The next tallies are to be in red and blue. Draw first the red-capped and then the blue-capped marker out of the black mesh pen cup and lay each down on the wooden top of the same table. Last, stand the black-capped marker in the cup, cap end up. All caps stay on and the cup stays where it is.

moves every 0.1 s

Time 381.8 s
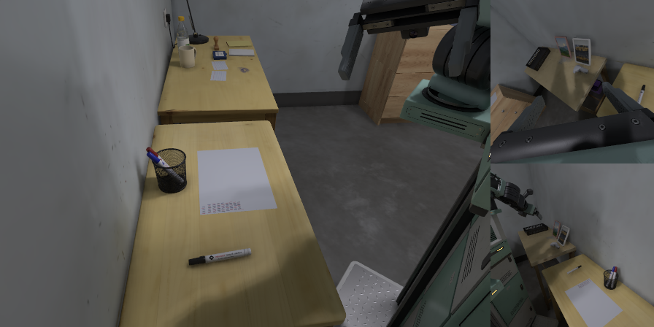C538 R543536336467559426424530557110e626459418

R500500500500500500460
R494505505500500500460
R484512513501500500460
R474521523501501501500
R466526530501501501460
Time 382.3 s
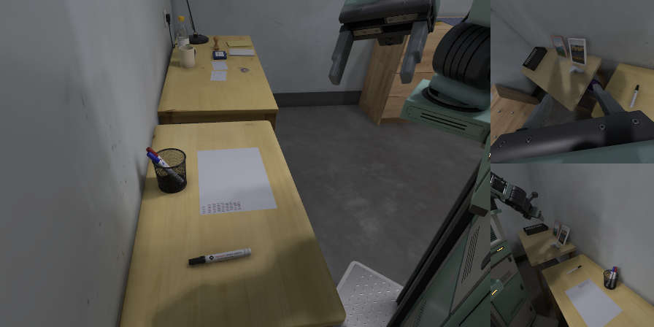C538 R537541342467559427424529558068e622459417

R463529534501501501460
R461529535501501501460
R462529535501501502487
R462529536502501502500
R462528536
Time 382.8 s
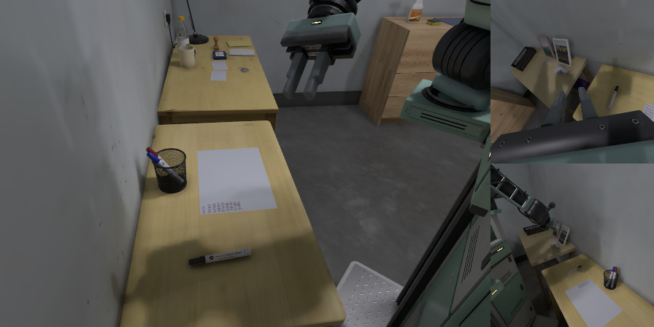C538 R519555360464560429424526560025e604462413

R462528536501501501500
R463528536501501501500
R463529536501501501500
R463528536502501501500e457520500
R463528536e458522501
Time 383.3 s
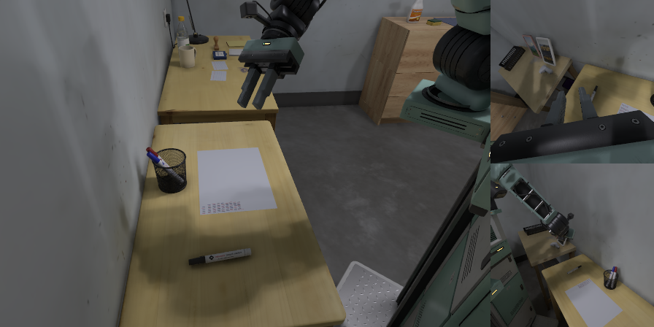C538 R501569378463561430424524561025e582470413

R463528535501501501500
R462528536501501501500
R463527535501501502500
R463528536502501502500
R463529535
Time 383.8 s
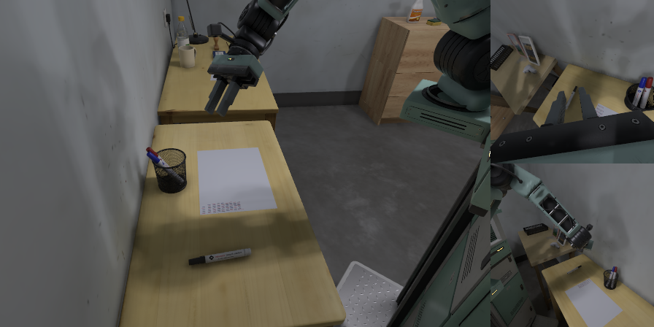C538 R485582394461562431425522562025e563483418

R462529535502502501500e465534512
R462528534e467536512
R462529534502502502500e469538513
R462529534e471540516
R462530532502501502500e473542517
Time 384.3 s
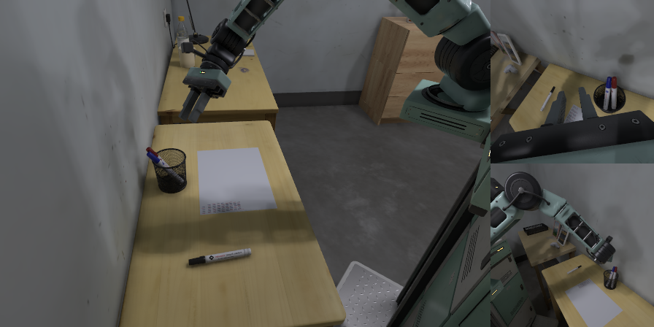C538 R466596412459563434425519564025e547501425

R461531531502501502500e474546517
R461532529502502502500e476549517
R461532524502502503500e479550514
R463533516503503503500
R470529504
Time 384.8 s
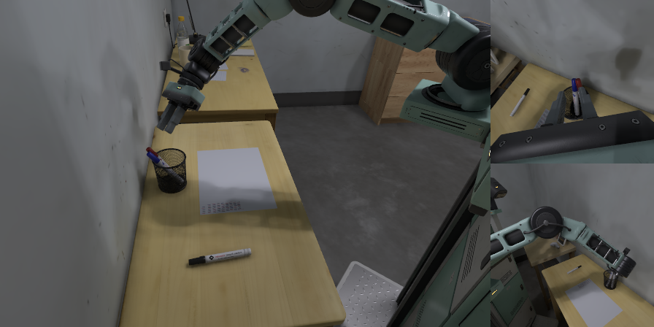C538 R446614426456564437426514566025e536525433

R479522493
R489512490
R496505493
hold
hold
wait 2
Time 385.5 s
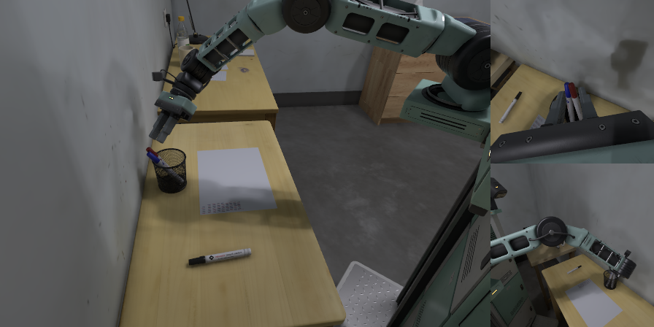C538 R442619424455564438427513567025e534533432

hold
R501498498
hold
hold
hold
R498506495500497500500
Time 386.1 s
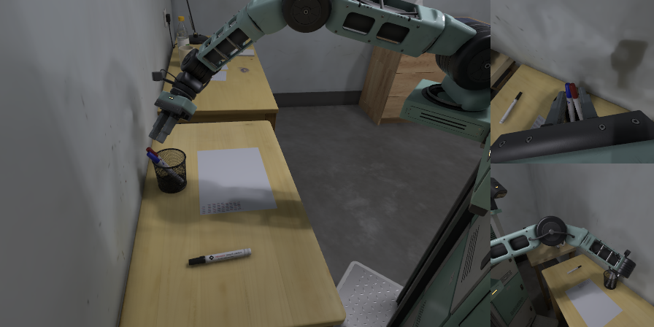C538 R442618423455564438427513567025e534532432

R494512489499494500500
R493514487
R494510488
R496506491
R497505493
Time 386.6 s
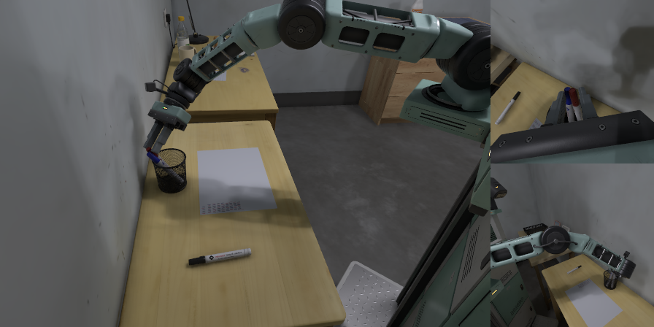C538 R439624418458564435424514563025e532541432

hold
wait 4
R501499499500500500483
hold
hold
hold
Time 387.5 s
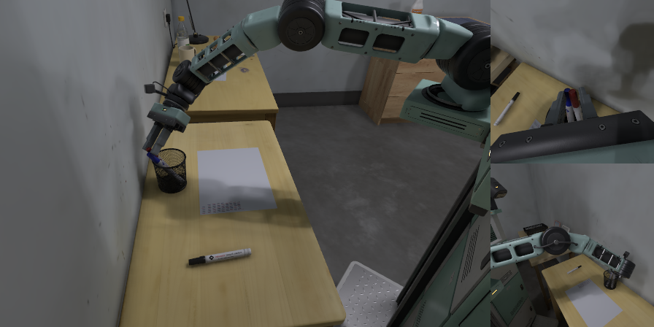C538 R438625418458563435424514563025e532542432

hold
hold
R501496500
R502489499500500500495
R503478499500500500504
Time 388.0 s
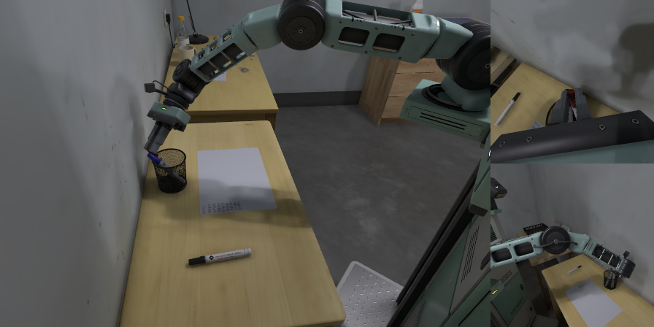C538 R438624418458563435424514563013e532541431

R505467498
R506458498e507466492
R507452497
R507453497
R506456498
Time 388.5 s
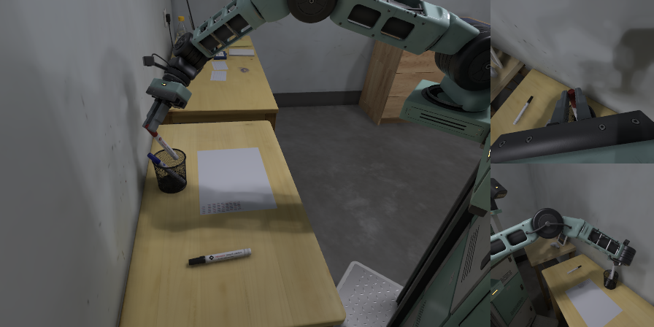C538 R441606417458563435424514563013e535525428

R505469499
R503483499
hold
R501499499499499500500
hold
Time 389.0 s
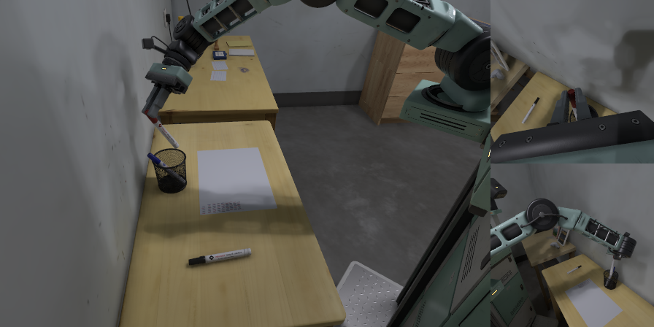C538 R442596416458563435423514563013e537519428

hold
hold
R507498495506497503500
R514499490513493507500
R525499485519488510500e514468472
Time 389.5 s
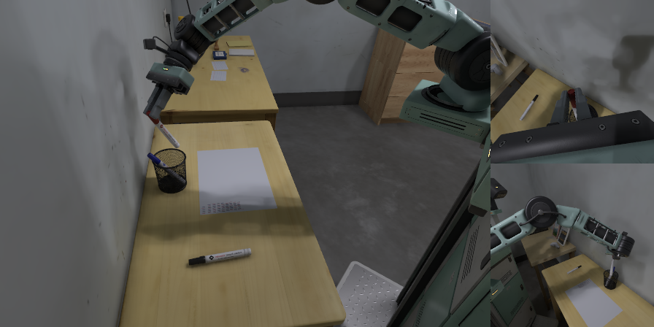C538 R444596415459566437420507560013e539516425

R534503483522485510500
R541506481523483510500
R544510478523483509500
R545514477523482508500
R544518475523481507500e520478467
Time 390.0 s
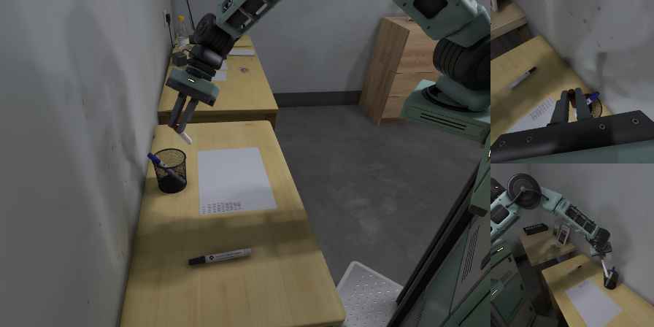C538 R462600405462580454409475533013e548499411

R540523473523480506500
R536528472522480505500
R530533471522479504500
R525536471522479503500
R518539470521479502500
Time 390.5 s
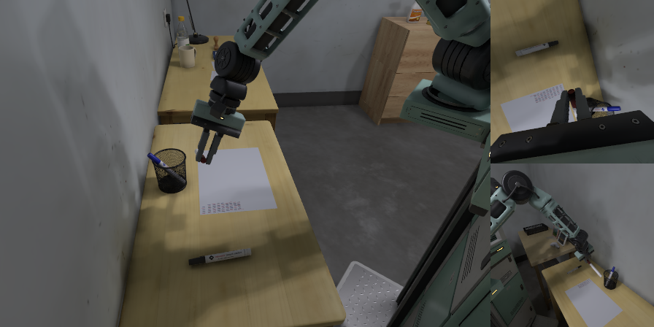C538 R478614392468591475407464489013e553497395

R512542471521478501500
R505544473521478500500
R500544474520478499500e500547445
R496544477520477498500
R493542480519477497500
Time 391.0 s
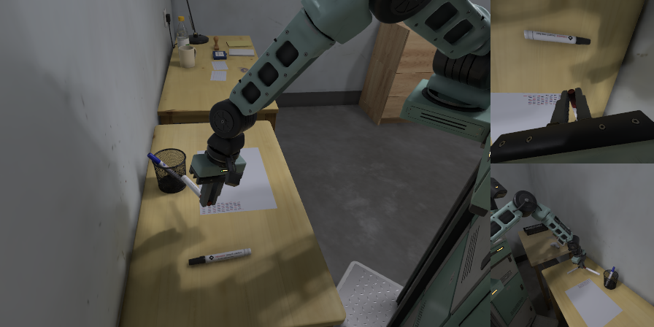C538 R480636379475597496419477445013e552516372

R492537485518479496500
R493532489516481495500
R496525494512485496500
R499520497508489497500
R500515499
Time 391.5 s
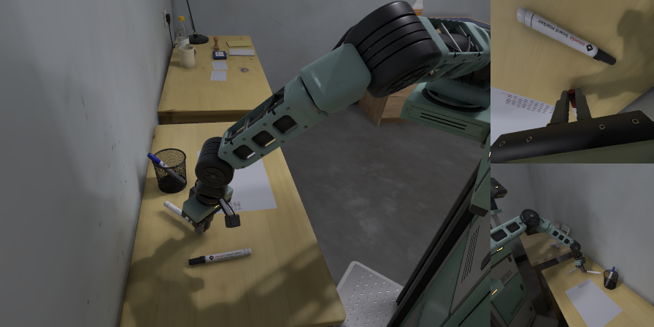C538 R477650374481597513437498422013e552538360

R500512500
R500507500
R501503500500500500500
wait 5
R501500501
hold
hold
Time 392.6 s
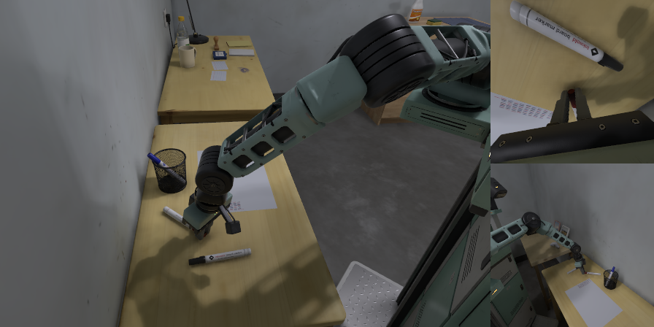C538 R477654374481597514440500420013e551541360

hold
R500500500500500500521
hold
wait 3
R501499500
R501496500
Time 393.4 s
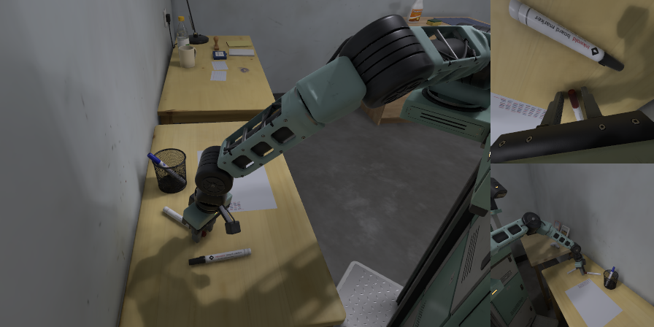C538 R477655374482597514440500420034e551541360

R502483500501498501500
R501467501503494503500
R495452509505488506500
R487447520508484508500
R479449531509483508500e505466510
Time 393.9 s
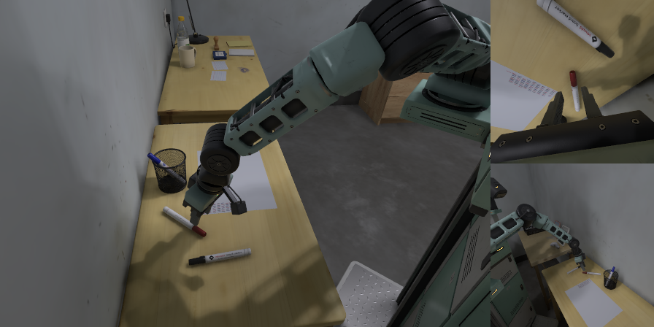C538 R475639378473595517451502413034e555528360

R474453536509483508500e501472514
R471458540509484507500e495476520
R468462542510485507500
R465467543511484507500
R463474544512484508500
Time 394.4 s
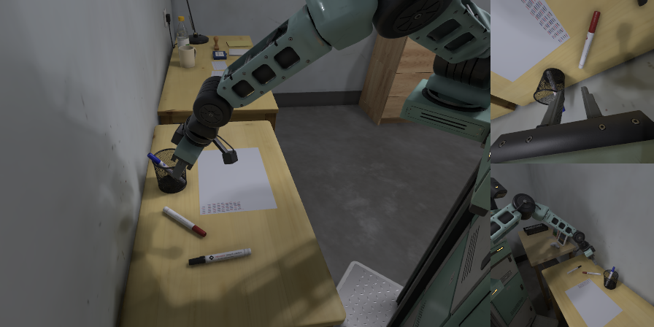C538 R461619397457588522476513404034e553516370

R462486541514483508500
R463498535514483508500
R470509524510488506500
R480514514506494503500
R491511504502498501500
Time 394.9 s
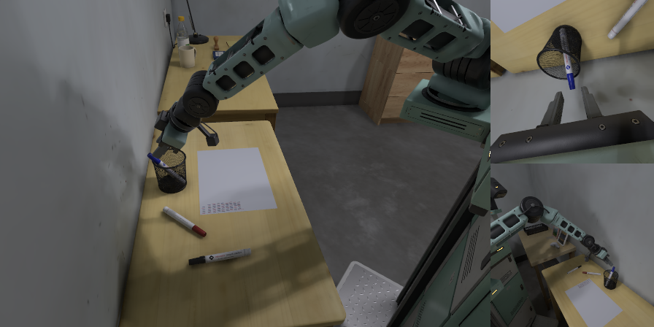C538 R445619412444578526495529404034e545522380

R497505501
hold
hold
hold
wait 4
R497504501498502504500
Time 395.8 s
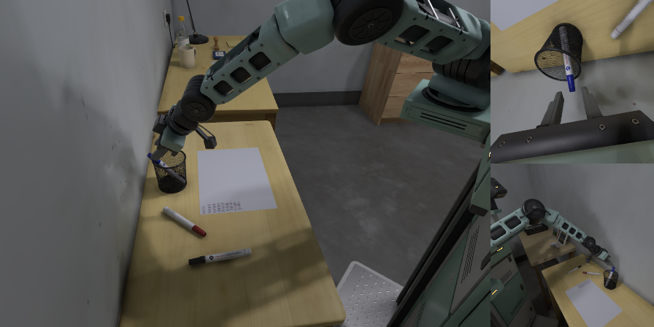C538 R444620413443578527496529405034e544523380

R493509503497503506500
R491512505497503505500
R491510504
R493509502
R495506501
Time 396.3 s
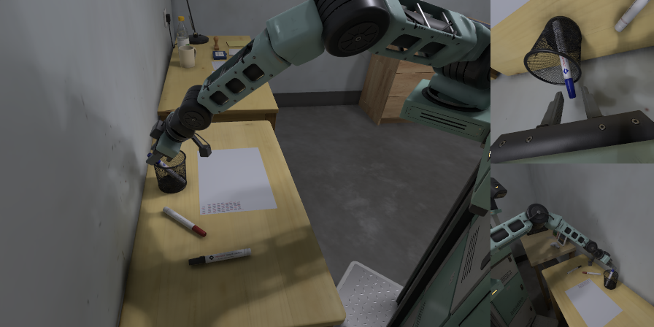C538 R440626415440576526491526404034e541529382

R497503501
hold
hold
hold
R501498500500500500474
hold
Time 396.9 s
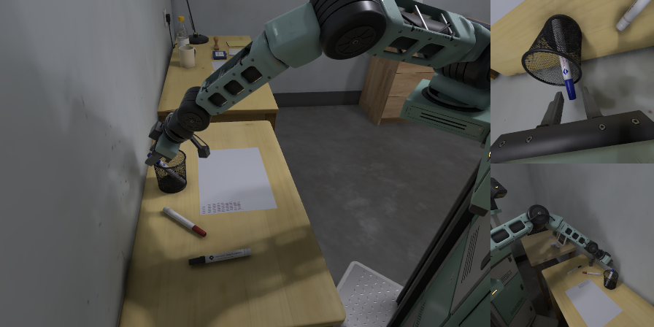C538 R440626415440576526491526404034e540530383

hold
R501499499
hold
hold
R501496500
R501489500
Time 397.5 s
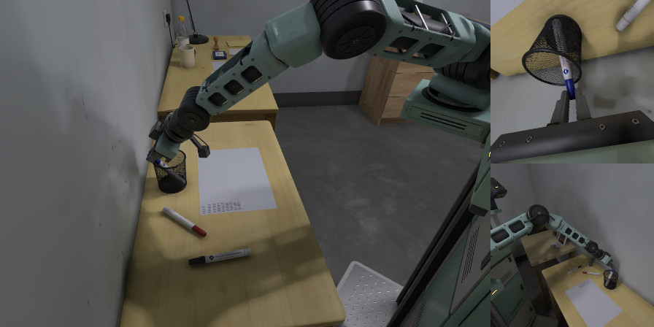C538 R440626415440576526491526404013e541530383

R501478500
R501467500
R501458500
R501452500501500500500
R501452500
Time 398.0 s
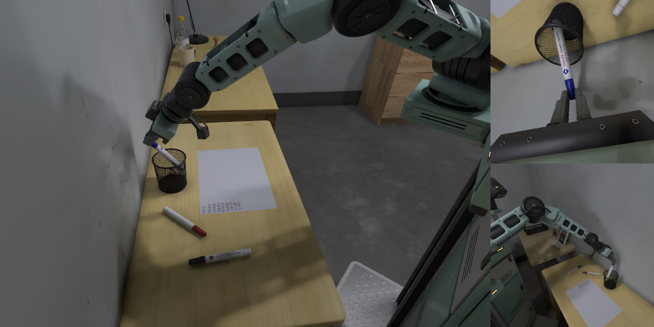C538 R440613415440576526491526404013e544519383

R501457499
R501469500
R501483500
hold
hold
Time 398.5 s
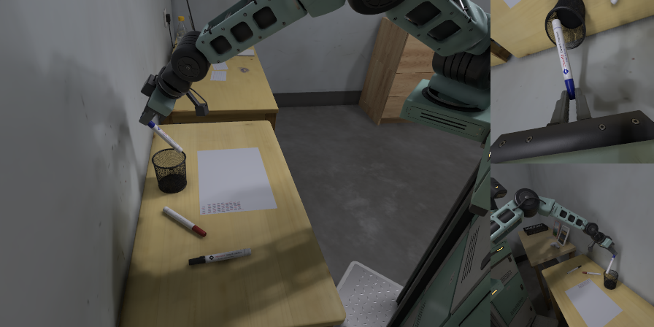C538 R440598415440575527491527404013e548512383

hold
R511503493494503498500
R524508487487508495500
R539514480481513492500
R547519476479515490500
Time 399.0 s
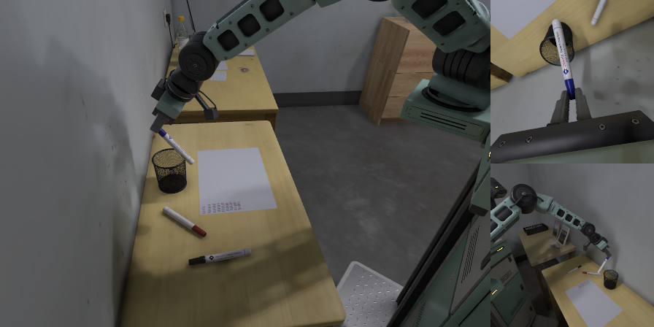C538 R450602410448583519481510402013e550508384

R552523473480515489500e512483500
R554525472482515489500
R555527471483515489500
R553527472485515489500
R553529473486515488500
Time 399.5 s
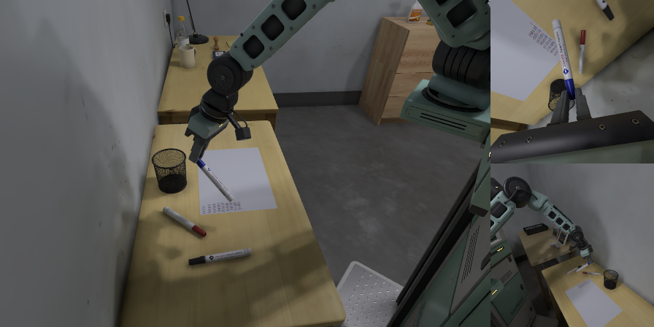C538 R475615396466594504456488411013e555501384

R552529473487515488500
R552530474487515488500
R552532474487515487500
R550533474488516486500
R548534475489516485500e491512500
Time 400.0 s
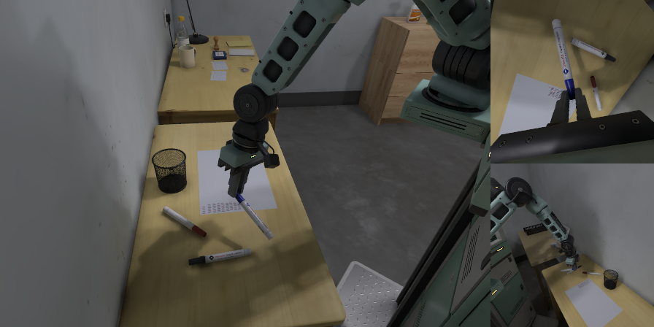C538 R499630382485598489432482429013e555500385

R547536475489518484500e487518500
R544537478489519482500e484522502
R535535482490519482500e481527502
R527532487491517482500
R515525492494513486500
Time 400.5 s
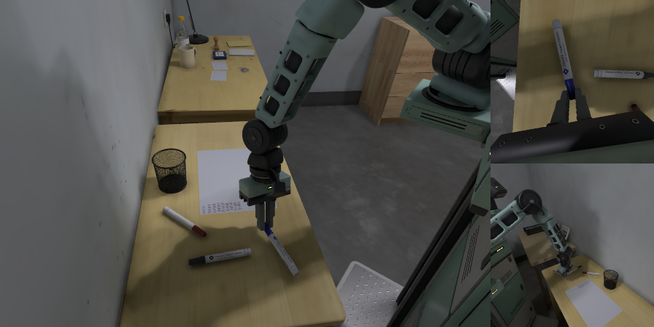C538 R516647373507596474411495455013e547511385

R508522496496509489500
R503517498498505495500
R501513500499502498500
R500507500
hold
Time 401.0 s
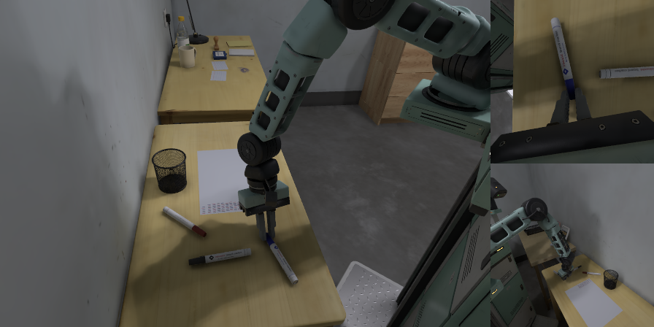C538 R517654372513594470408500461013e543520386

hold
R501499500500500500500
hold
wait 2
R500499499500500500523
hold
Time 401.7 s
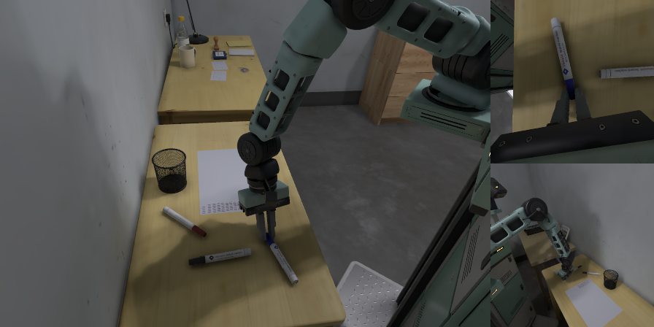C538 R517654372513594469408500461013e542520387

hold
hold
hold
hold
hold
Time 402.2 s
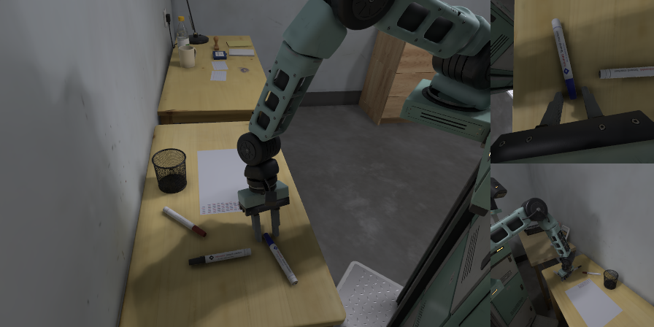C538 R517654372513594469408500461036e542520387

R500489502501497502500
R498477503501494505500
R493469501501487509500
R488470498502480512500
R482474492503475514500
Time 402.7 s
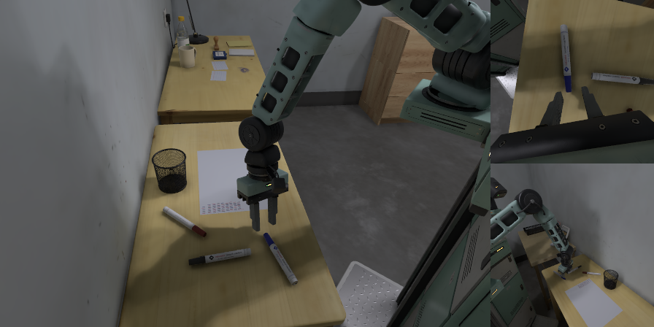C538 R514644372508596473415492447036e547511387

R477477488503473515500
R472481484504472515500
R469484482505473515500
R466488479506473514500
R464491479506473513500e506509479
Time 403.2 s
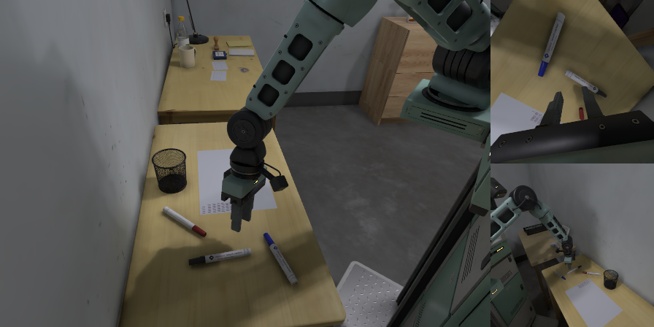C538 R499635364494598482455481413036e551507381

R464495478507473513500e503514479
R465499479508473513500e501517481
R468505481509473512500e499520483
R471509483509473511500e498523484
R476514485510474511500
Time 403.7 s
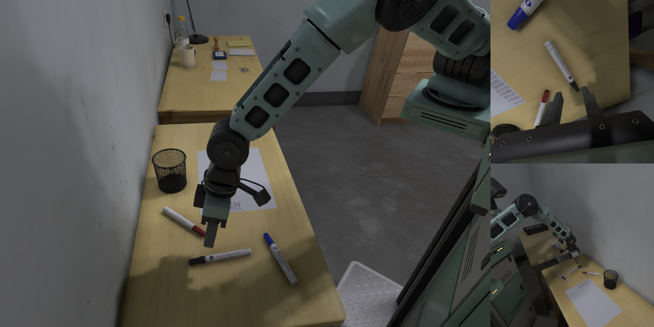C538 R482637356481598490502490400036e551516372

R480517490510475510500
R487521493507482508500
R491521497504490504500
R496516498
R498507500
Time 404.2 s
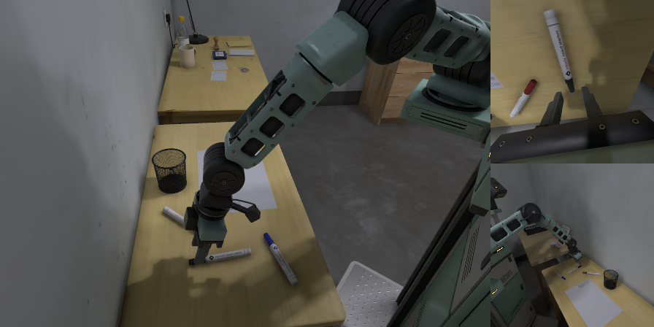C538 R477645353475597495524501403036e549527368

hold
hold
hold
R499507500
R497515501499501500500
R496518501
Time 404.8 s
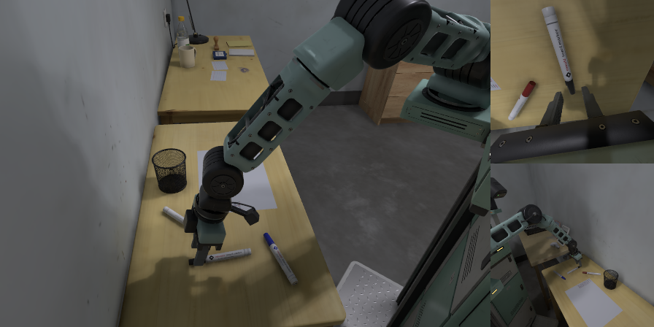C538 R476649354475597494524500403036e548530368

R496514500
R498510498
R499508499
hold
hold
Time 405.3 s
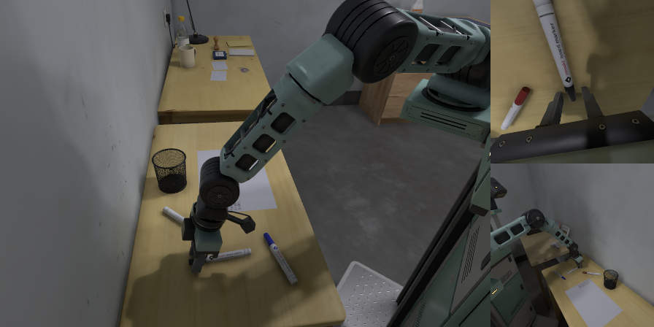C538 R475654353475597494523500403036e546535369

hold
R501499500500500500473
hold
hold
hold
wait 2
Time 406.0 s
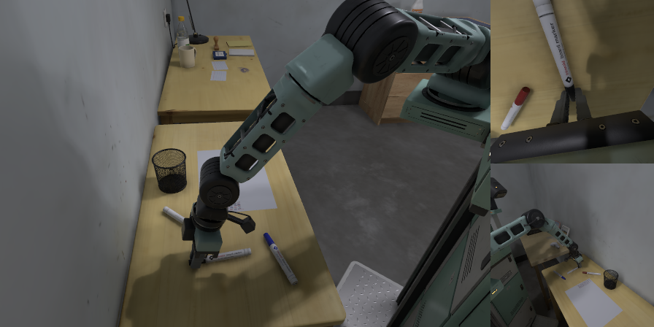C538 R475654353475597494523500403013e546534369

R500498500
R501493500500500500495
R501485501
R502476501
R503472501501499500500
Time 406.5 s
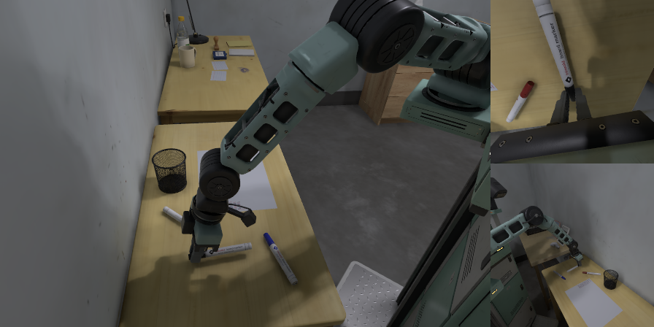C538 R475648354475597494523500403013e547530369

R503479501
R502490500
R501499500500500500500
hold
R501499500
hold
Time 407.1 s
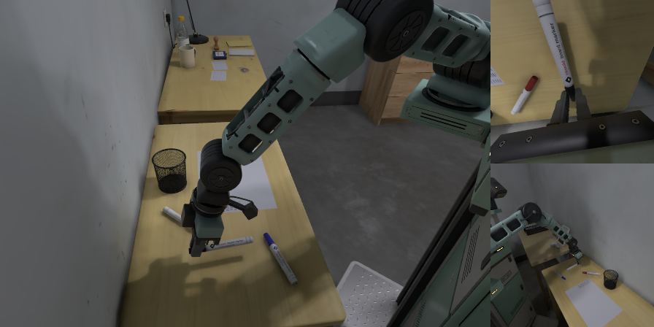C538 R476644354475597494524500403013e549526369

R497494507500501503500
R489486518500503507500
R481475531500505512500
R476467540500506515500
R474463544500506516500
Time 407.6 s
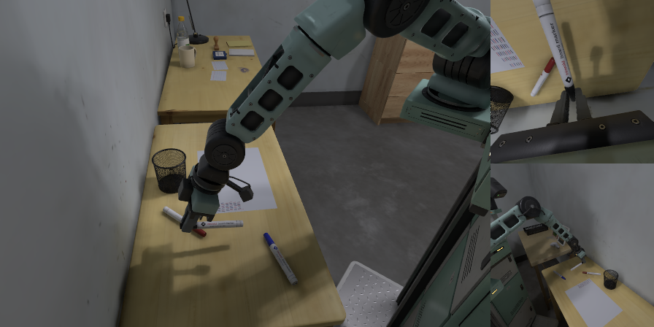C538 R468634366459591496517504402013e549519374

R472461545501506516500
R473461544500505516500
R473460545500505516500
R474460545499505516500
R474460544499505516500
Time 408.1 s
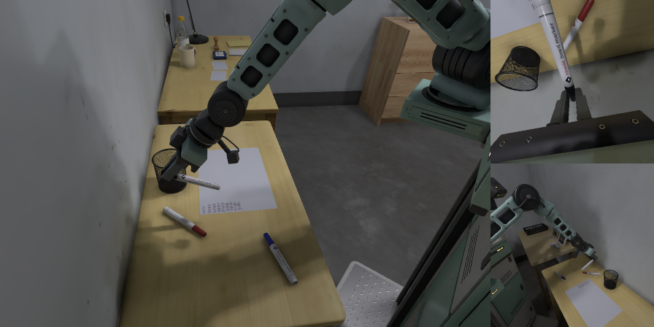C538 R456616388437577501507507401013e549506389

R473460544499505517500
R472461545499506517500
R472462545499506519500
R472463547498506521500
R473469546498505524500
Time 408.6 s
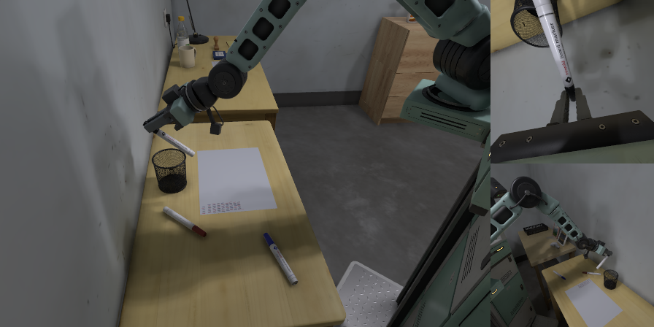C538 R442597411416554508495506400013e548501406

R474477543497506526500e486514538
R481491532497505525500e482524528
R489505519497504521500e481530516
R496511507498502514500e485527505
R499508501499501507500
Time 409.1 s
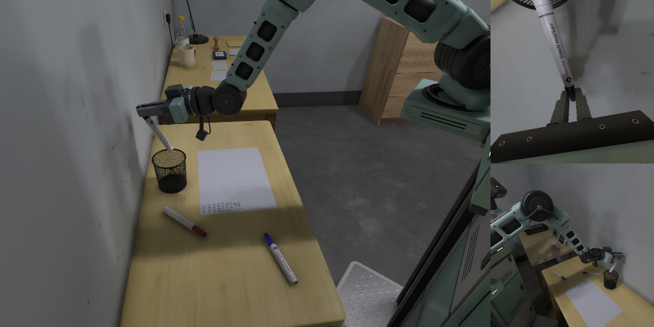C538 R436597423404524512487500401013e540511418

hold
R501498499
hold
R501501500
R502512499
R504525499
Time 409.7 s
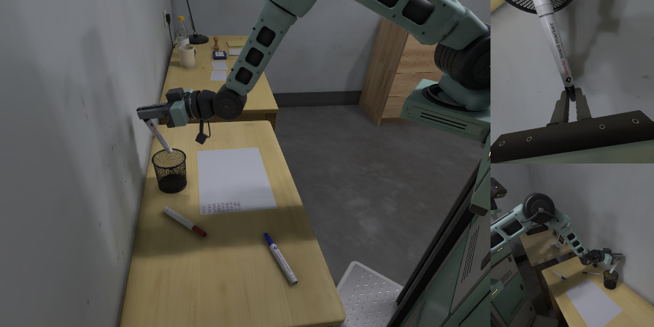C538 R436600423404523512487500401013e539513418

R506539498
R506545498
R506544498
R505538499499500499500
R504528499
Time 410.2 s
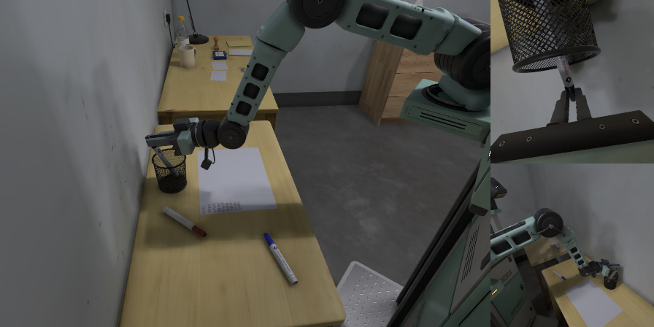C538 R438620422404524512487499401013e534528418

R503520499
R503514499
R502509499
hold
R501501499
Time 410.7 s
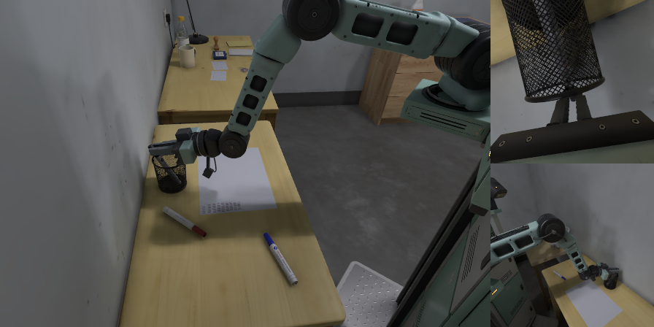C538 R439625422404524512487499401013e532534418

hold
hold
R501499500500500500532
hold
hold
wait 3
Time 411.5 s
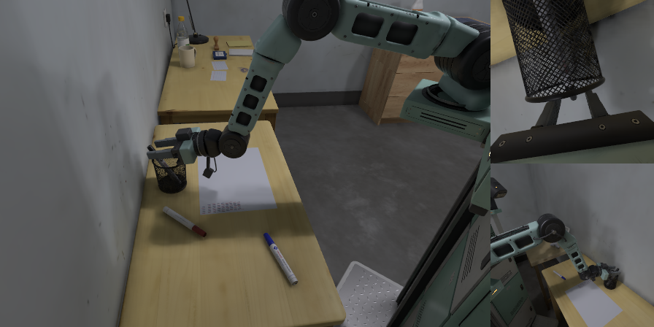C538 R439626422404524512487499401045e532534418

R508497498
R520493497
R532486496
R538476496
R536466496
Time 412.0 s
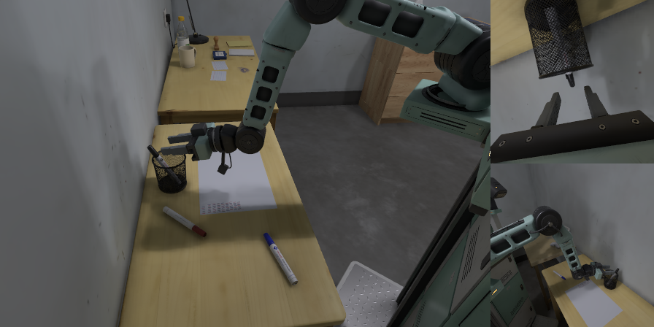C538 R449621421404524512487499401045e534526417

R530458496
R524458497
R519463498
R513475499
R507487499
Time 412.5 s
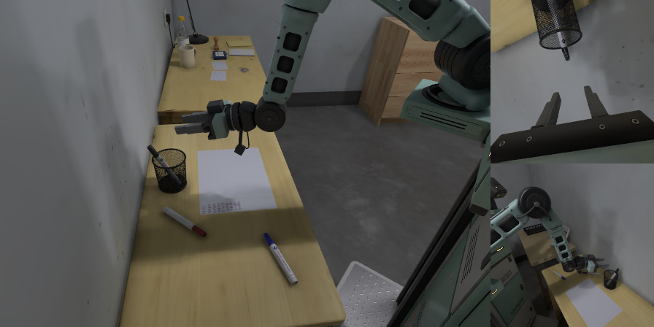C538 R460603419404524512487499401045e542508417

hold
hold
hold
hold
hold
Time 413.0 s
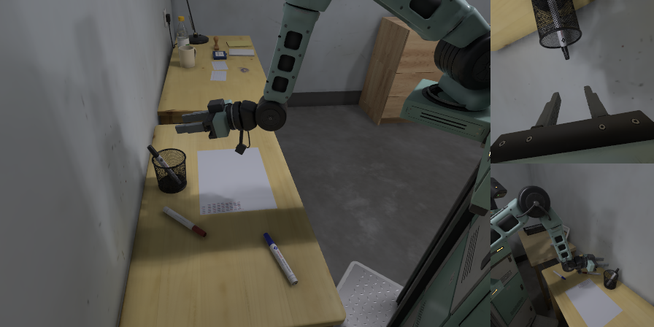C538 R460603419404524512487499401045e542507416

hold
hold
hold
hold
hold
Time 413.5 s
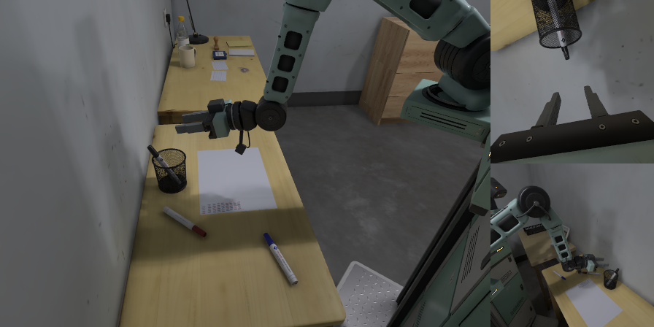C538 R460603419404524512487499401045e542507416

done
